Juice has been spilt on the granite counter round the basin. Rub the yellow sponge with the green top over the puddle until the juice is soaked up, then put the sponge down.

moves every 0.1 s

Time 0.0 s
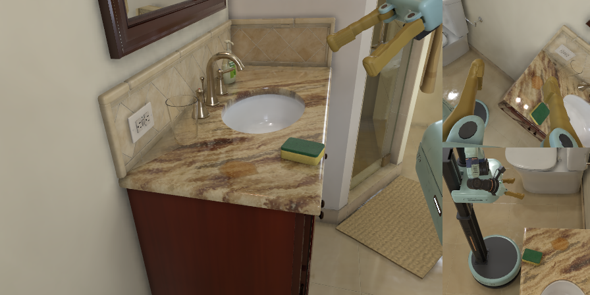C529 R543536382418556489482492598100e584474348

hold
R500504504499501499500
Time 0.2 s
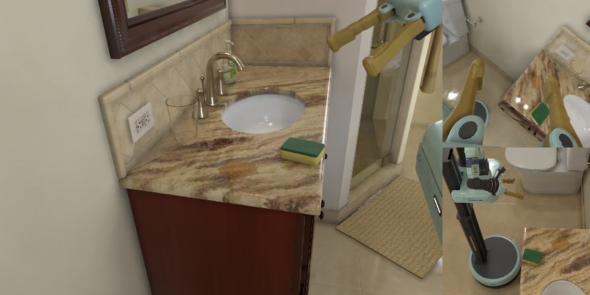C529 R543536383418556490482492598100e584474348

R501510511498504497500
R502521522497508494500
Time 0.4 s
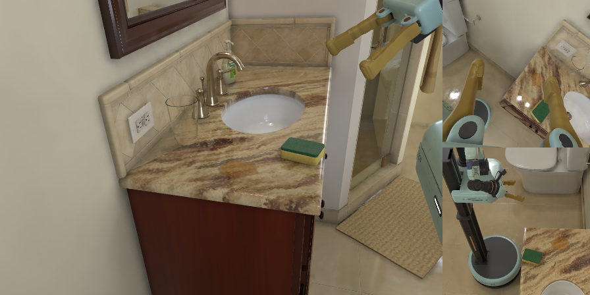C529 R544539385419558491485494599100e584474350

R503533533496512491500
R504542541495515489500
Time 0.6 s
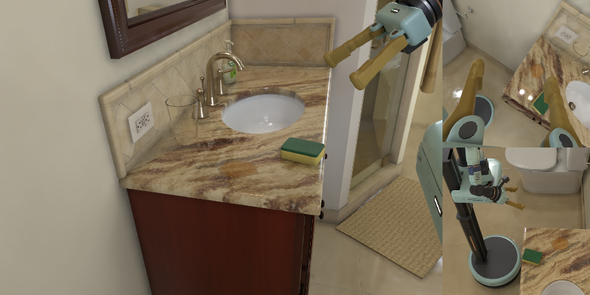C529 R544547393422563496494499600100e585475356

R505546544495517488500
R506547545495518487500
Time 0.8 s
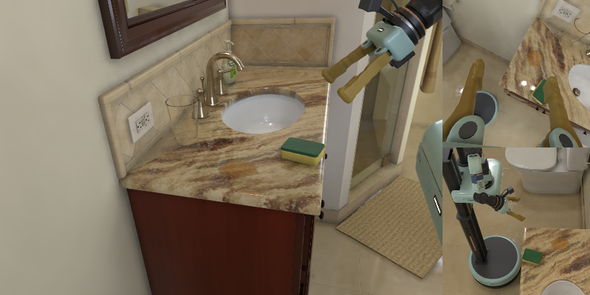C529 R545557402428569502506504600100e585478364

R506547545496519487500
R506547545497519487500
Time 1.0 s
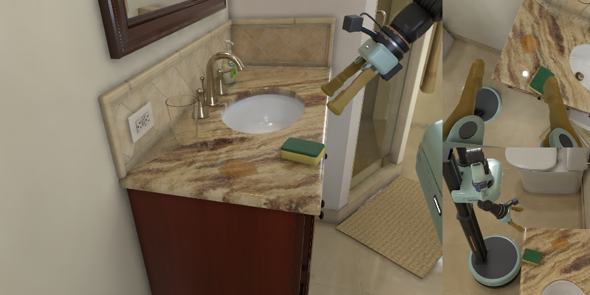C529 R547567412435575508519506598100e584482372

R506547545498520487500
R506545544500520488500
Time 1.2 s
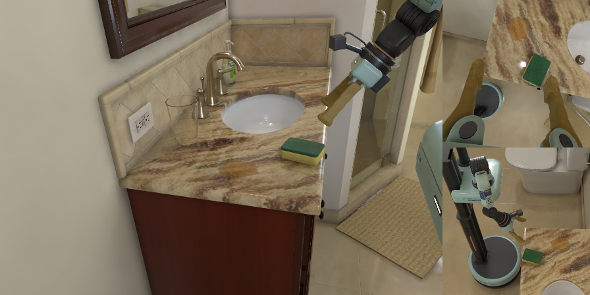C529 R548577421443581514533506594100e583488380

R506542541501519489500
R505533532502516491500
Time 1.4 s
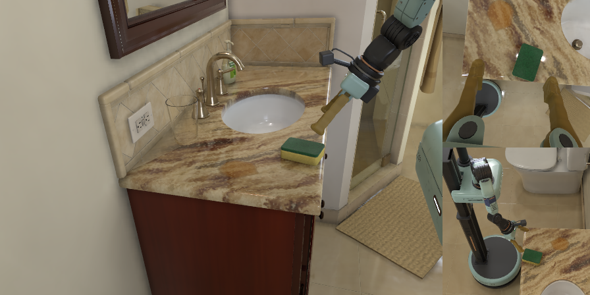C529 R549586429451585521545504589100e580494385

R504522522502511493500
R503511512502507496500
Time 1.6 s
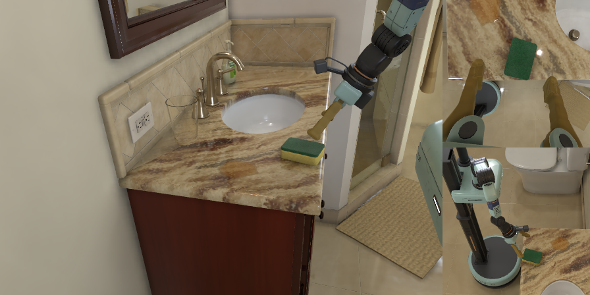C529 R550590433456587524550501586100e579497388

R501504505
hold
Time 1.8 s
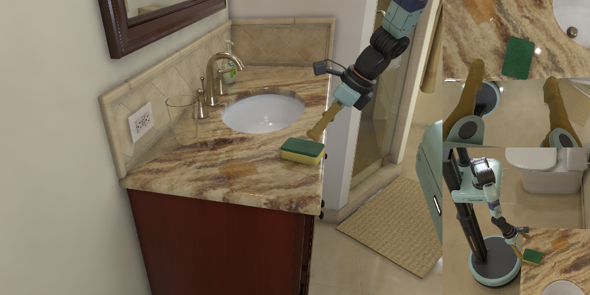C529 R550590433457587526552500585100e578498388

hold
R497506504
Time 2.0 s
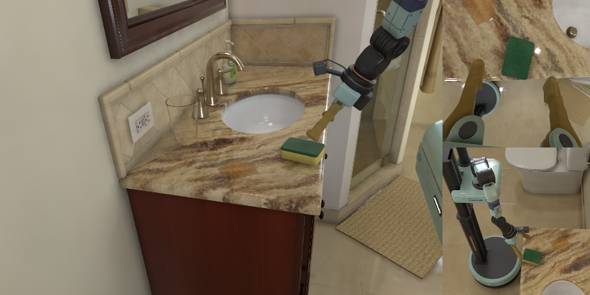C529 R550590434457587526552500585100e578498388

R494515507
R489525509
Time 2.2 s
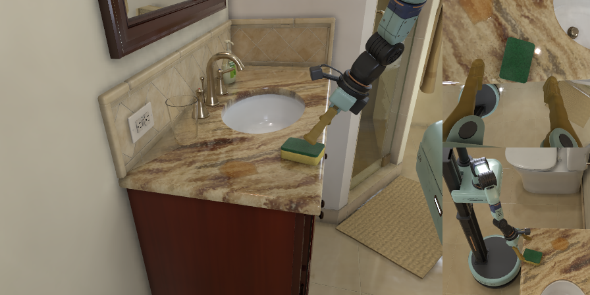C529 R548594435457587526552500585100e577501390

R486531511
R485531510
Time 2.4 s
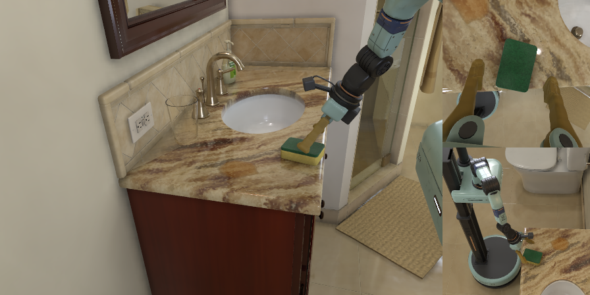C529 R545602438457587526552500585100e575507393

R487527508500500500482
R491518506
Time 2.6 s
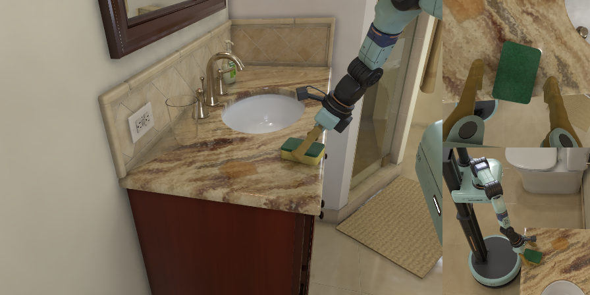C529 R542607439457587525552500586100e573513395

R495510504501500500460
R498505502501500500460
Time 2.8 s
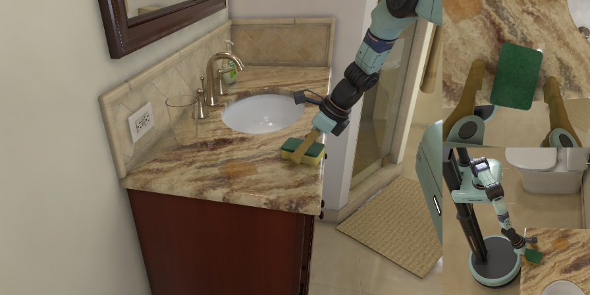C529 R541609440457587526552500586100e573516395

R499502501500500500460
R499501501500500500460
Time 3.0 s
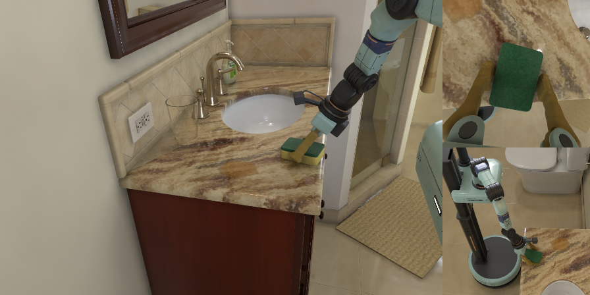C529 R541609440457587526552500586061e572517395

R500500500500501500469
R500500500
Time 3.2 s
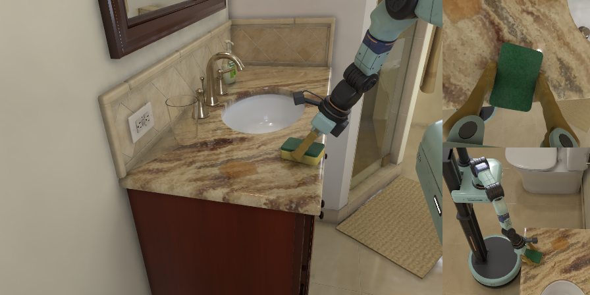C529 R541609440458587526552500585060e572517395

R500500500500500500500
hold
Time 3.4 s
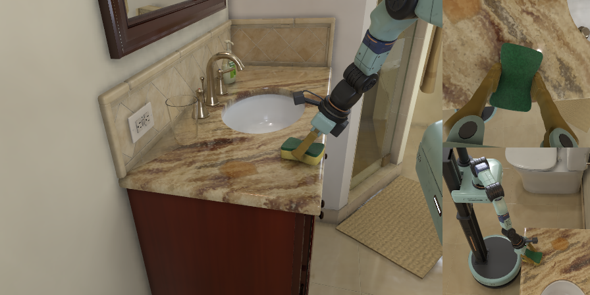C529 R541609440458587526552500585044e572516395

hold
hold
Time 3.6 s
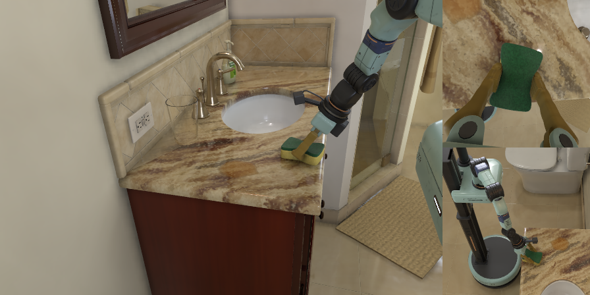C529 R541609440457587526552500585044e572516395

R496494499
R490488497500499500500
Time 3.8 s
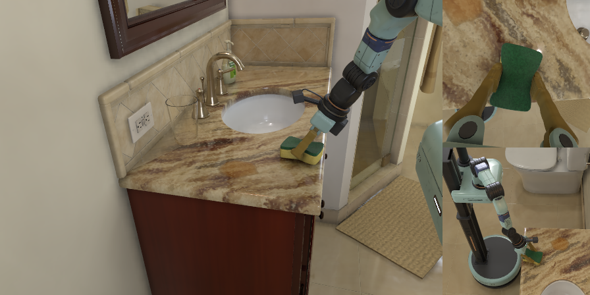C529 R540607440458587526552500585044e572516395

R476485493500497500500
R463486489500495500500
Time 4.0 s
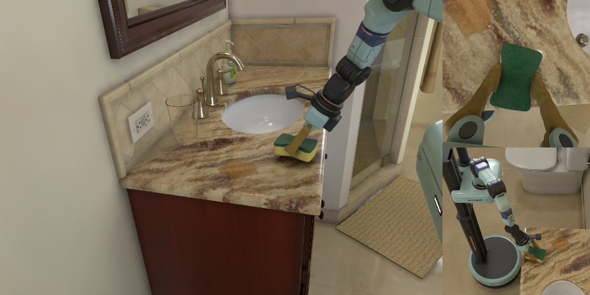C529 R534604438457587525550500587044e570513394

R453490485500494500500
R449496484500493501500
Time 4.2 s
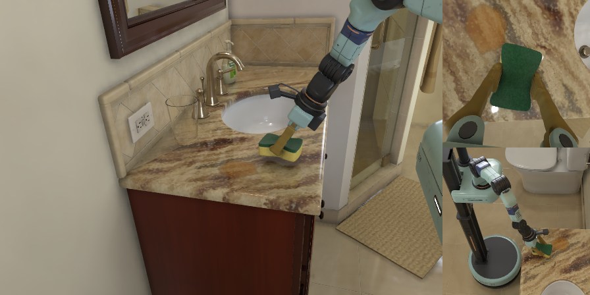C529 R524602435456587523546499589044e564512391

R448501485500493501500
R450506486500494501500
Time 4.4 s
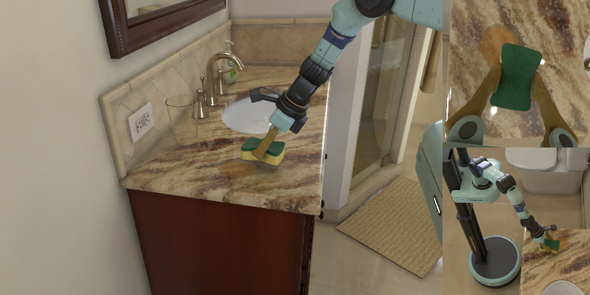C529 R513603432455587521541499591044e558514389

R458511488500495501500
R467514490500496501500
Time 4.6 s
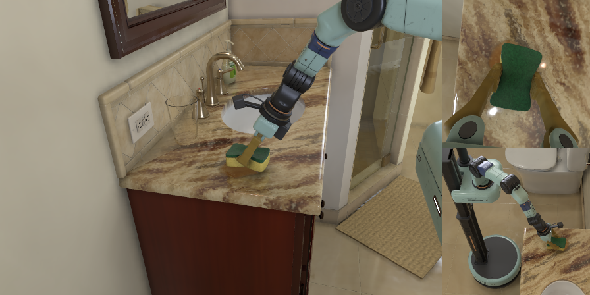C529 R505606429455587520538499592044e553518388

R479514494500497501500
R490512498
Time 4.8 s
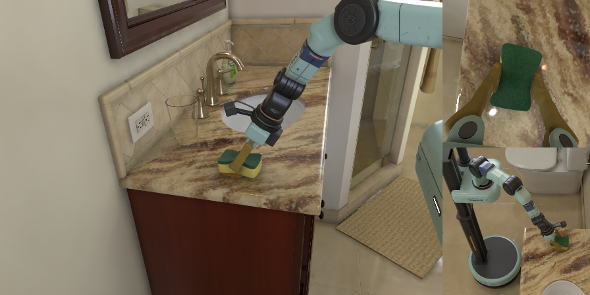C529 R501609428454587519537499593044e551522387

hold
R500503500
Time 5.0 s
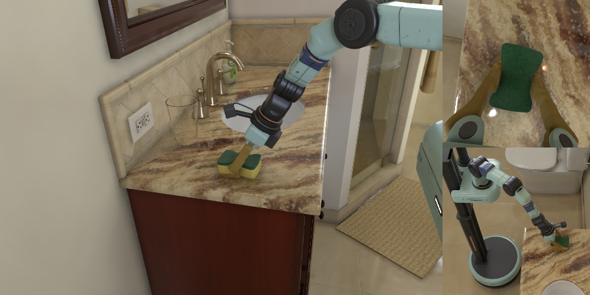C529 R501609428453587519537500593044e550524387

hold
hold
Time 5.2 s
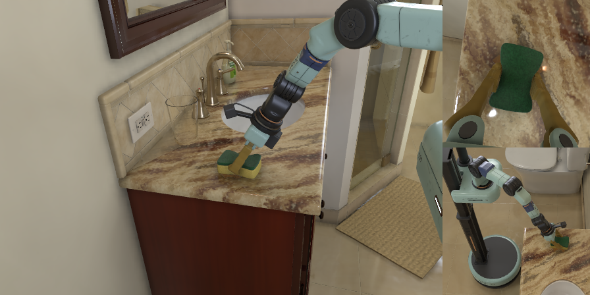C529 R501609428453586519537500593044e550524387

R497502506
R494501509
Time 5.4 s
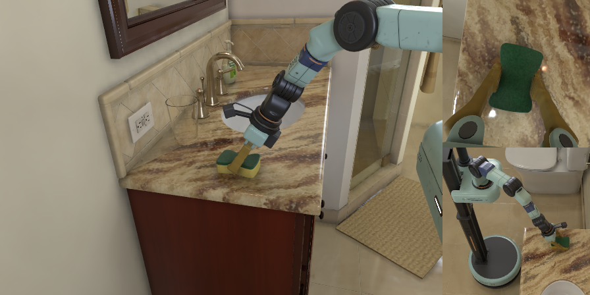C529 R500609429453586519536500593044e551525387

R489502501
R485502489
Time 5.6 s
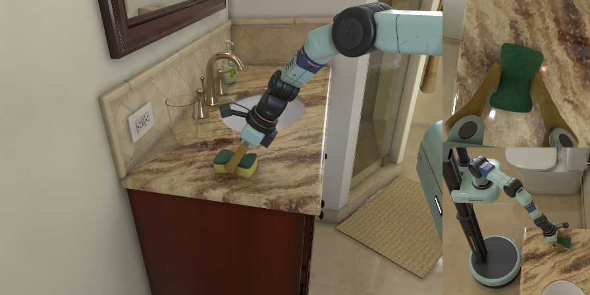C529 R498609429453586519537500593044e550527387

R490501479
R500501476
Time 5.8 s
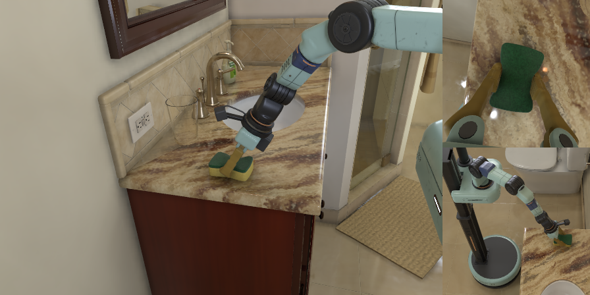C529 R496609424453586519537499593044e548525385

R514501482
R523502492
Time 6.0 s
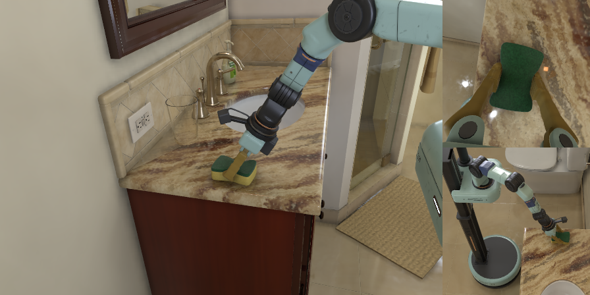C529 R499609421453586519537499593044e548521384

R526502505
R523502516
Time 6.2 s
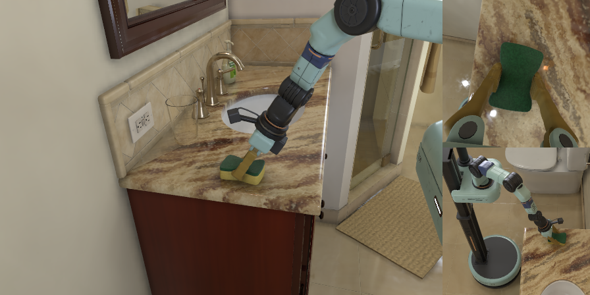C529 R504609423453586519537500593044e550519386

R516501524
R508501527
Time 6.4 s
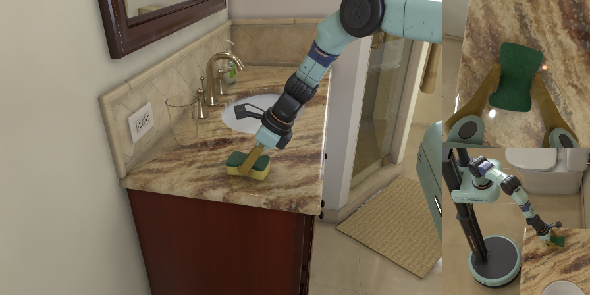C529 R507609428453586518536500593044e553520388

R498502527
R489502524500500500500
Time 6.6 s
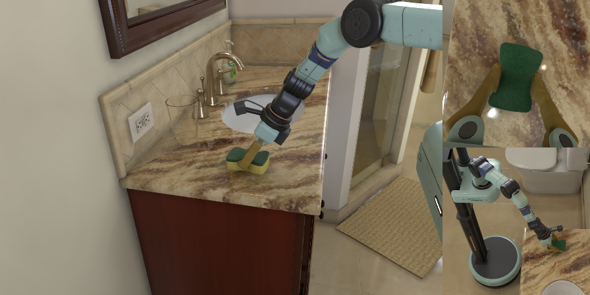C529 R506609433453586518536500593044e554524389

R481501516
R476501505
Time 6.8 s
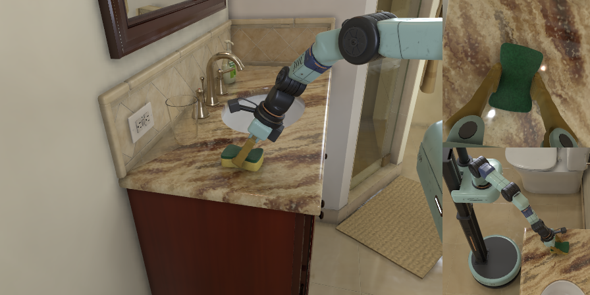C529 R502609436453586518536500593044e554531389

R476501493
R478501483
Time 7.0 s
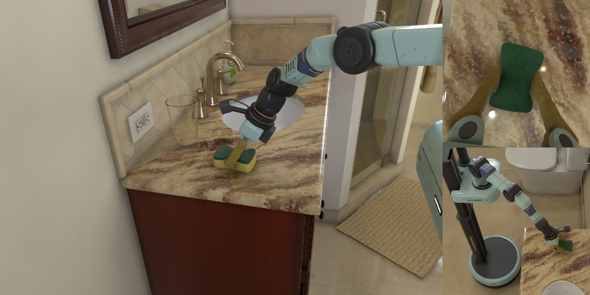C529 R497609434453587518536500593044e551534387

R484501476
R492501472
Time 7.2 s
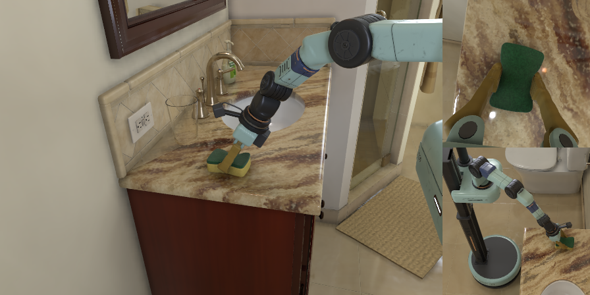C529 R494609429453586519536500593044e549531386

R502501472
R512501476
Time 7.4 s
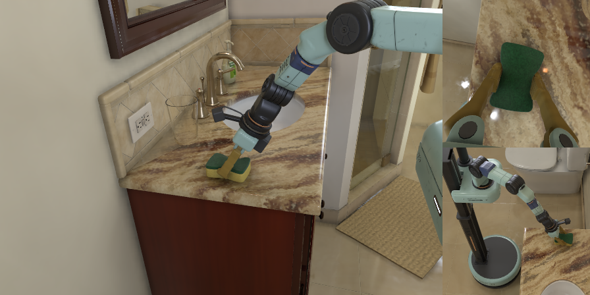C529 R495609423453586519536500593044e547525384

R522501486499500499500
R527502497
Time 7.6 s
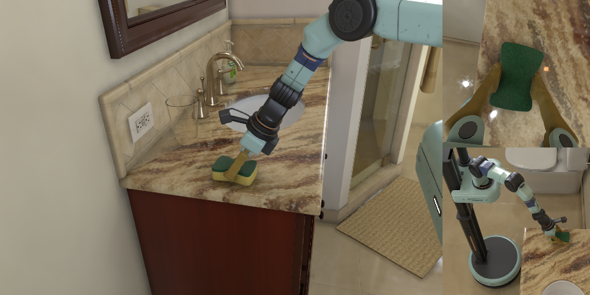C529 R500609421453586519537500593044e548520384

R525502508
R521501517
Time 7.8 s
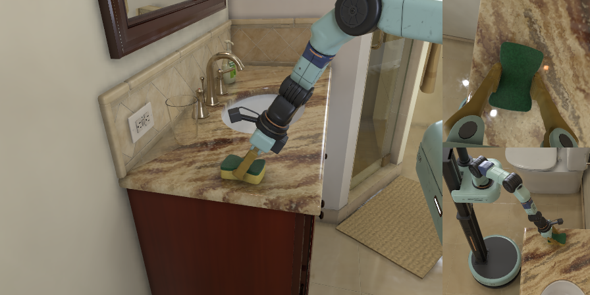C529 R504609423453586518536500593044e550519386

R514501524500500500500
R507502527
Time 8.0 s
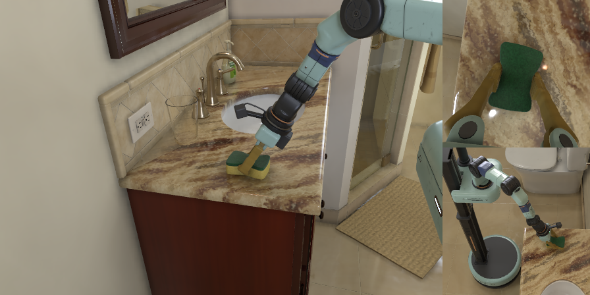C529 R507609428453586518536500593044e553521388

R496501526
R487501523
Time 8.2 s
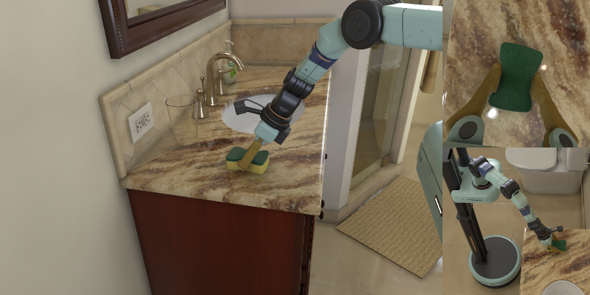C529 R506609434453586518536500593044e554525389

R479501513
R475501502
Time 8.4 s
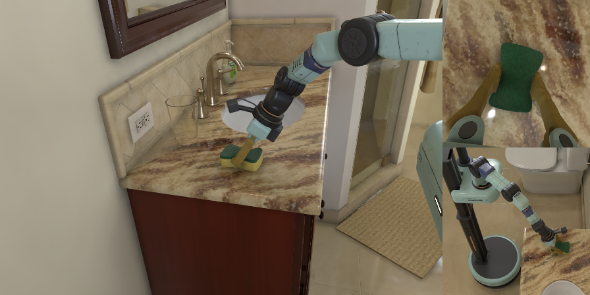C529 R501609436453587518536500593044e553531389

R477501490
R482501481
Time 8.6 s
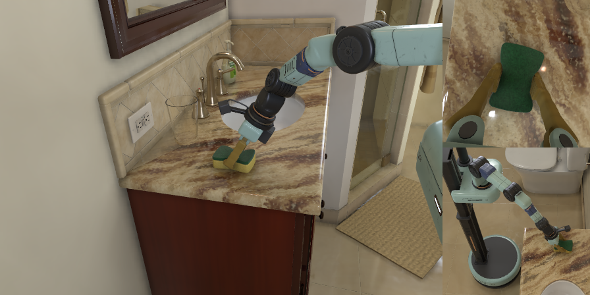C529 R497609433454587518537500593044e551534387

R492501475
R503501475
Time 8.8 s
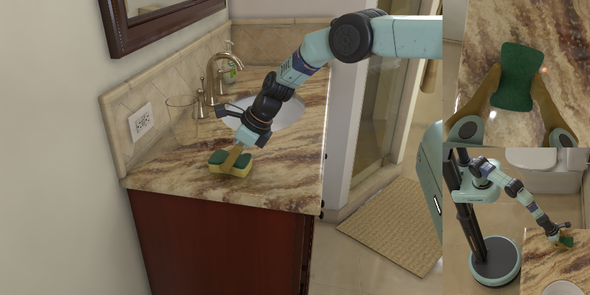C529 R496609428453586519537500593044e549529386

R511501485
R513501495
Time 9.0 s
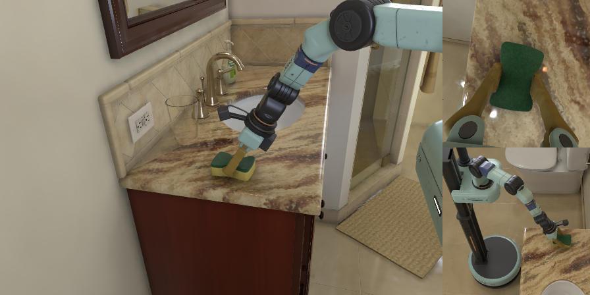C529 R498609426453586519537500593044e549524385

R509501500
hold
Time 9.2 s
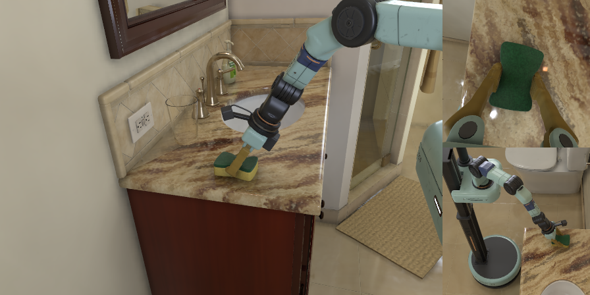C529 R499609426453586518536500593044e549523386

hold
hold
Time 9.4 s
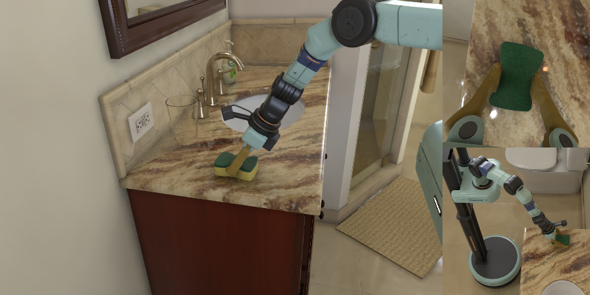C529 R499609426453586518536500593044e550523386

R504495501
R510489504500501499500
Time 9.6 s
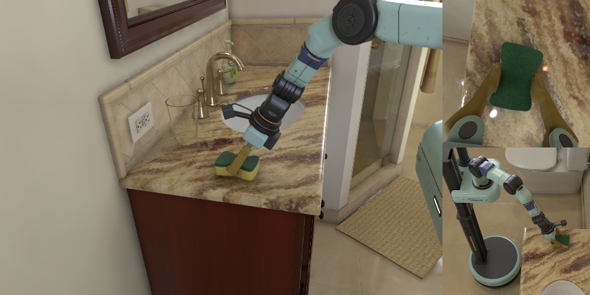C529 R500608426453586518537500593044e550522386

R523484510500503500500
R536484515500505500500
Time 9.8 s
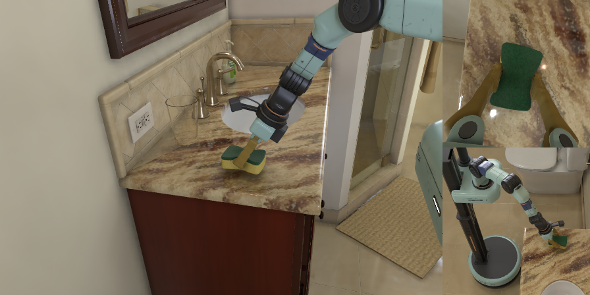C529 R506604429454586520539500592044e552518387

R545488518500506500500
R548494519500506500500
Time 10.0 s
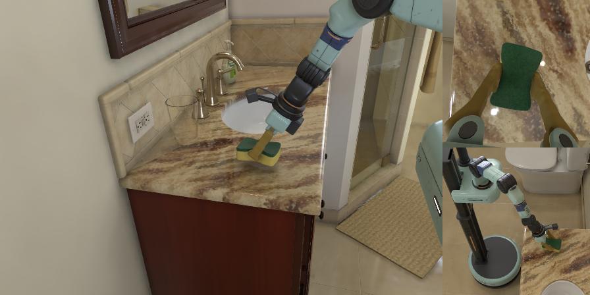C529 R516602433454586522543500590044e557514389

R549501520500507499500
R547506520500507499500
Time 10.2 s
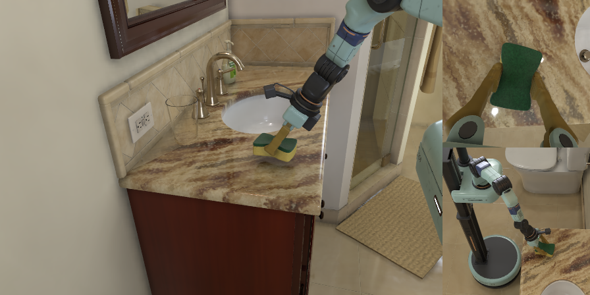C529 R526603437455586524547500588044e563513391

R540511516500506499500
R530514512500504499500
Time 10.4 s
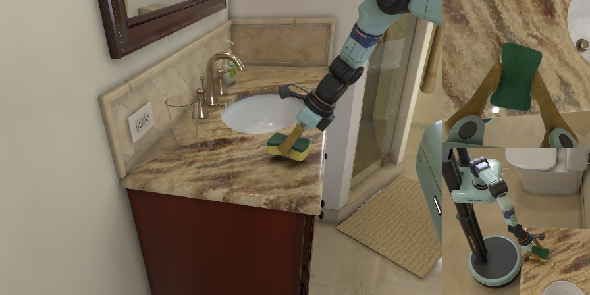C529 R534605440456586525551500586044e568514393

R518513507
R509511503500502499500
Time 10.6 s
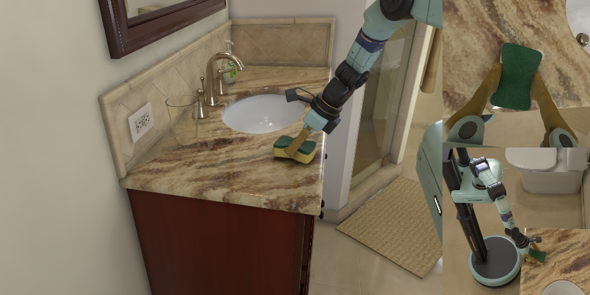C529 R537608441457586526551500586044e570517395

R503506501
hold
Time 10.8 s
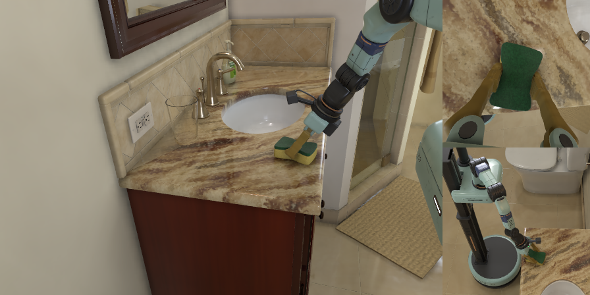C529 R537609441457587526552500585044e570518395

hold
R500501500500500500538
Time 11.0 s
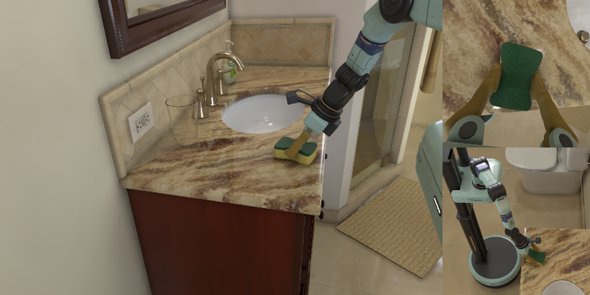C529 R537609441457587526552500585044e570518395

hold
hold
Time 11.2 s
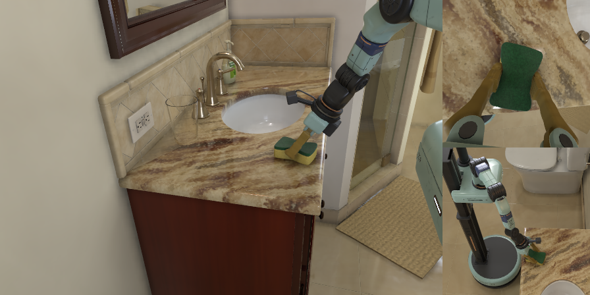C529 R537609441457587526552500585044e570518395

hold
hold
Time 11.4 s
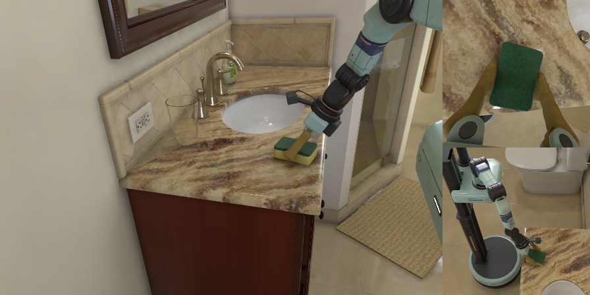C529 R537609441457587526552500585071e570518395

hold
hold
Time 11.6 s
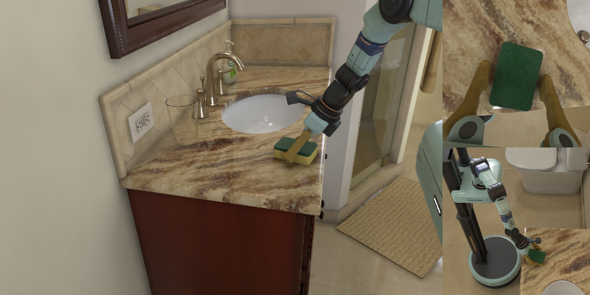C529 R537609441457587526552500585082e570518395

hold
R501497499500500500518
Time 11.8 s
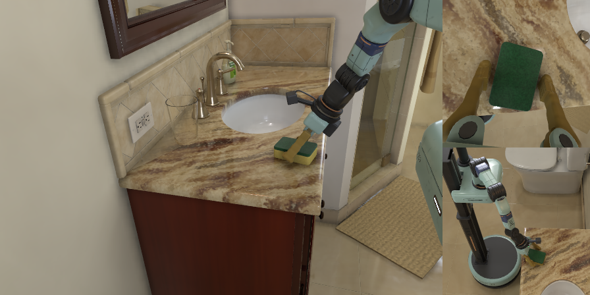C529 R537609441457587526552500585086e570518395

R504492498
R508485496
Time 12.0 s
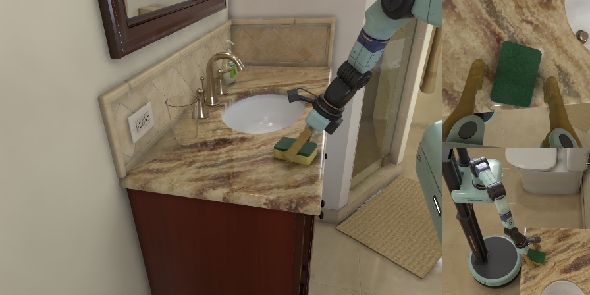C529 R539607440457587526552500585100e571516395

R512476493
R515469491
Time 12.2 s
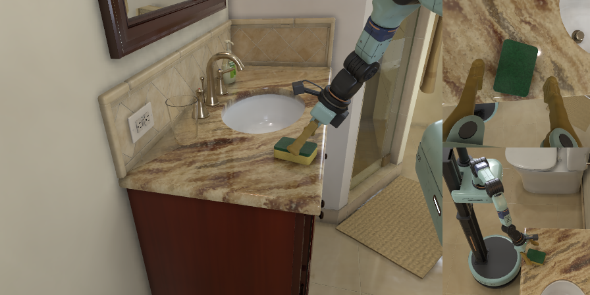C529 R541601439457586527553500585100e572511394

R517466490
R517466490
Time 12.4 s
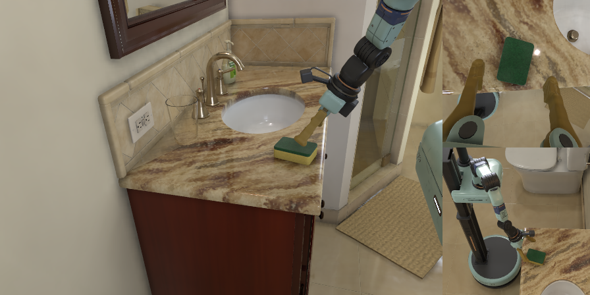C529 R545593437457586527553500585100e575504391

R516467490
R514473491
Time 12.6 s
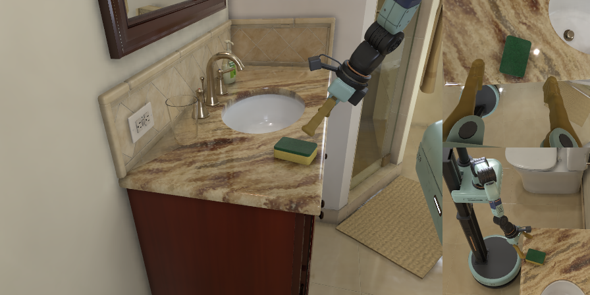C529 R548586435457586527553500585100e577497388

R510482493
R505490496
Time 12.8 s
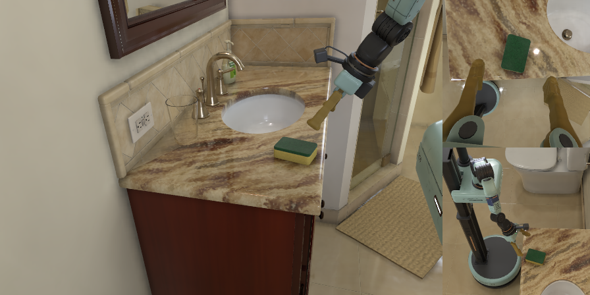C529 R550583433457586527553500585100e578494385

hold
hold
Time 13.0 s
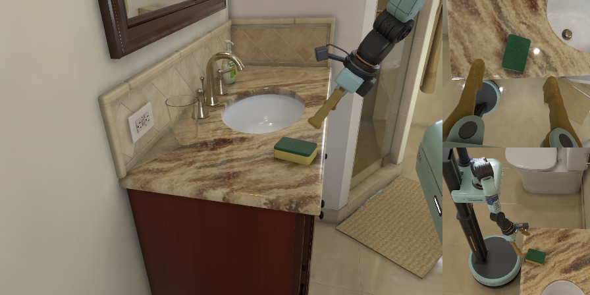C529 R550583433457587526552500585100e579493384

hold
R501500500
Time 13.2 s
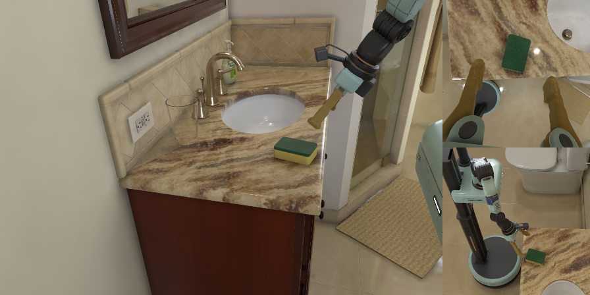C529 R550583433457587526552500585100e579493385

hold
hold
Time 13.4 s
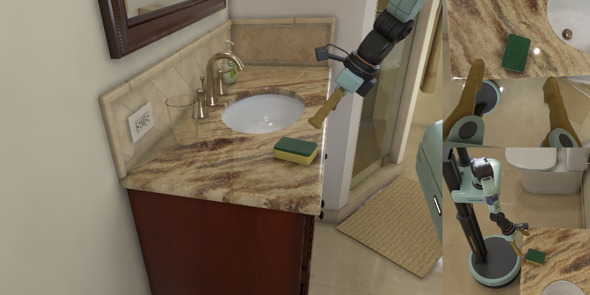C529 R550583433457587526552500585100e579493385

hold
hold
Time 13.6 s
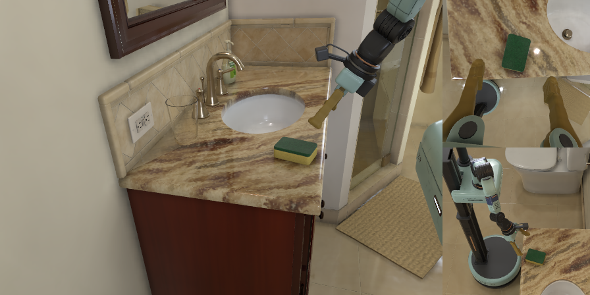C529 R550583433457587526552500585100e579493385

hold
hold
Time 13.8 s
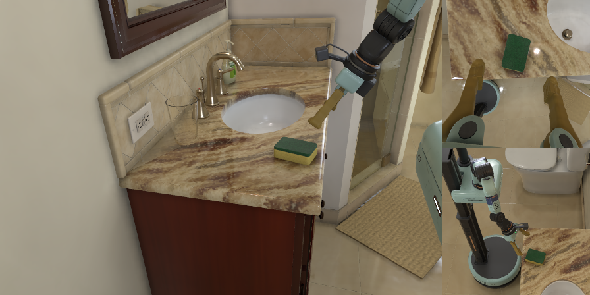C529 R550583433457587526552500585100e579493385

hold
hold
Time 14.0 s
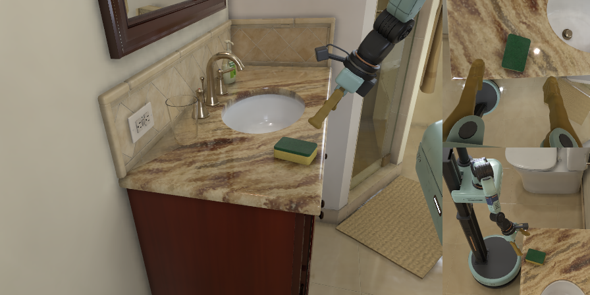C529 R550583433457587526552500585100e579493385

hold
hold
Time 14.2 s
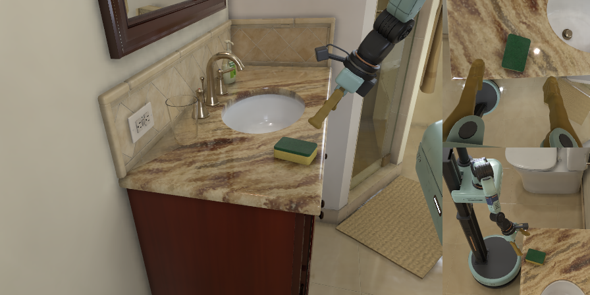C529 R550583433457587526552500585100e579493385

done
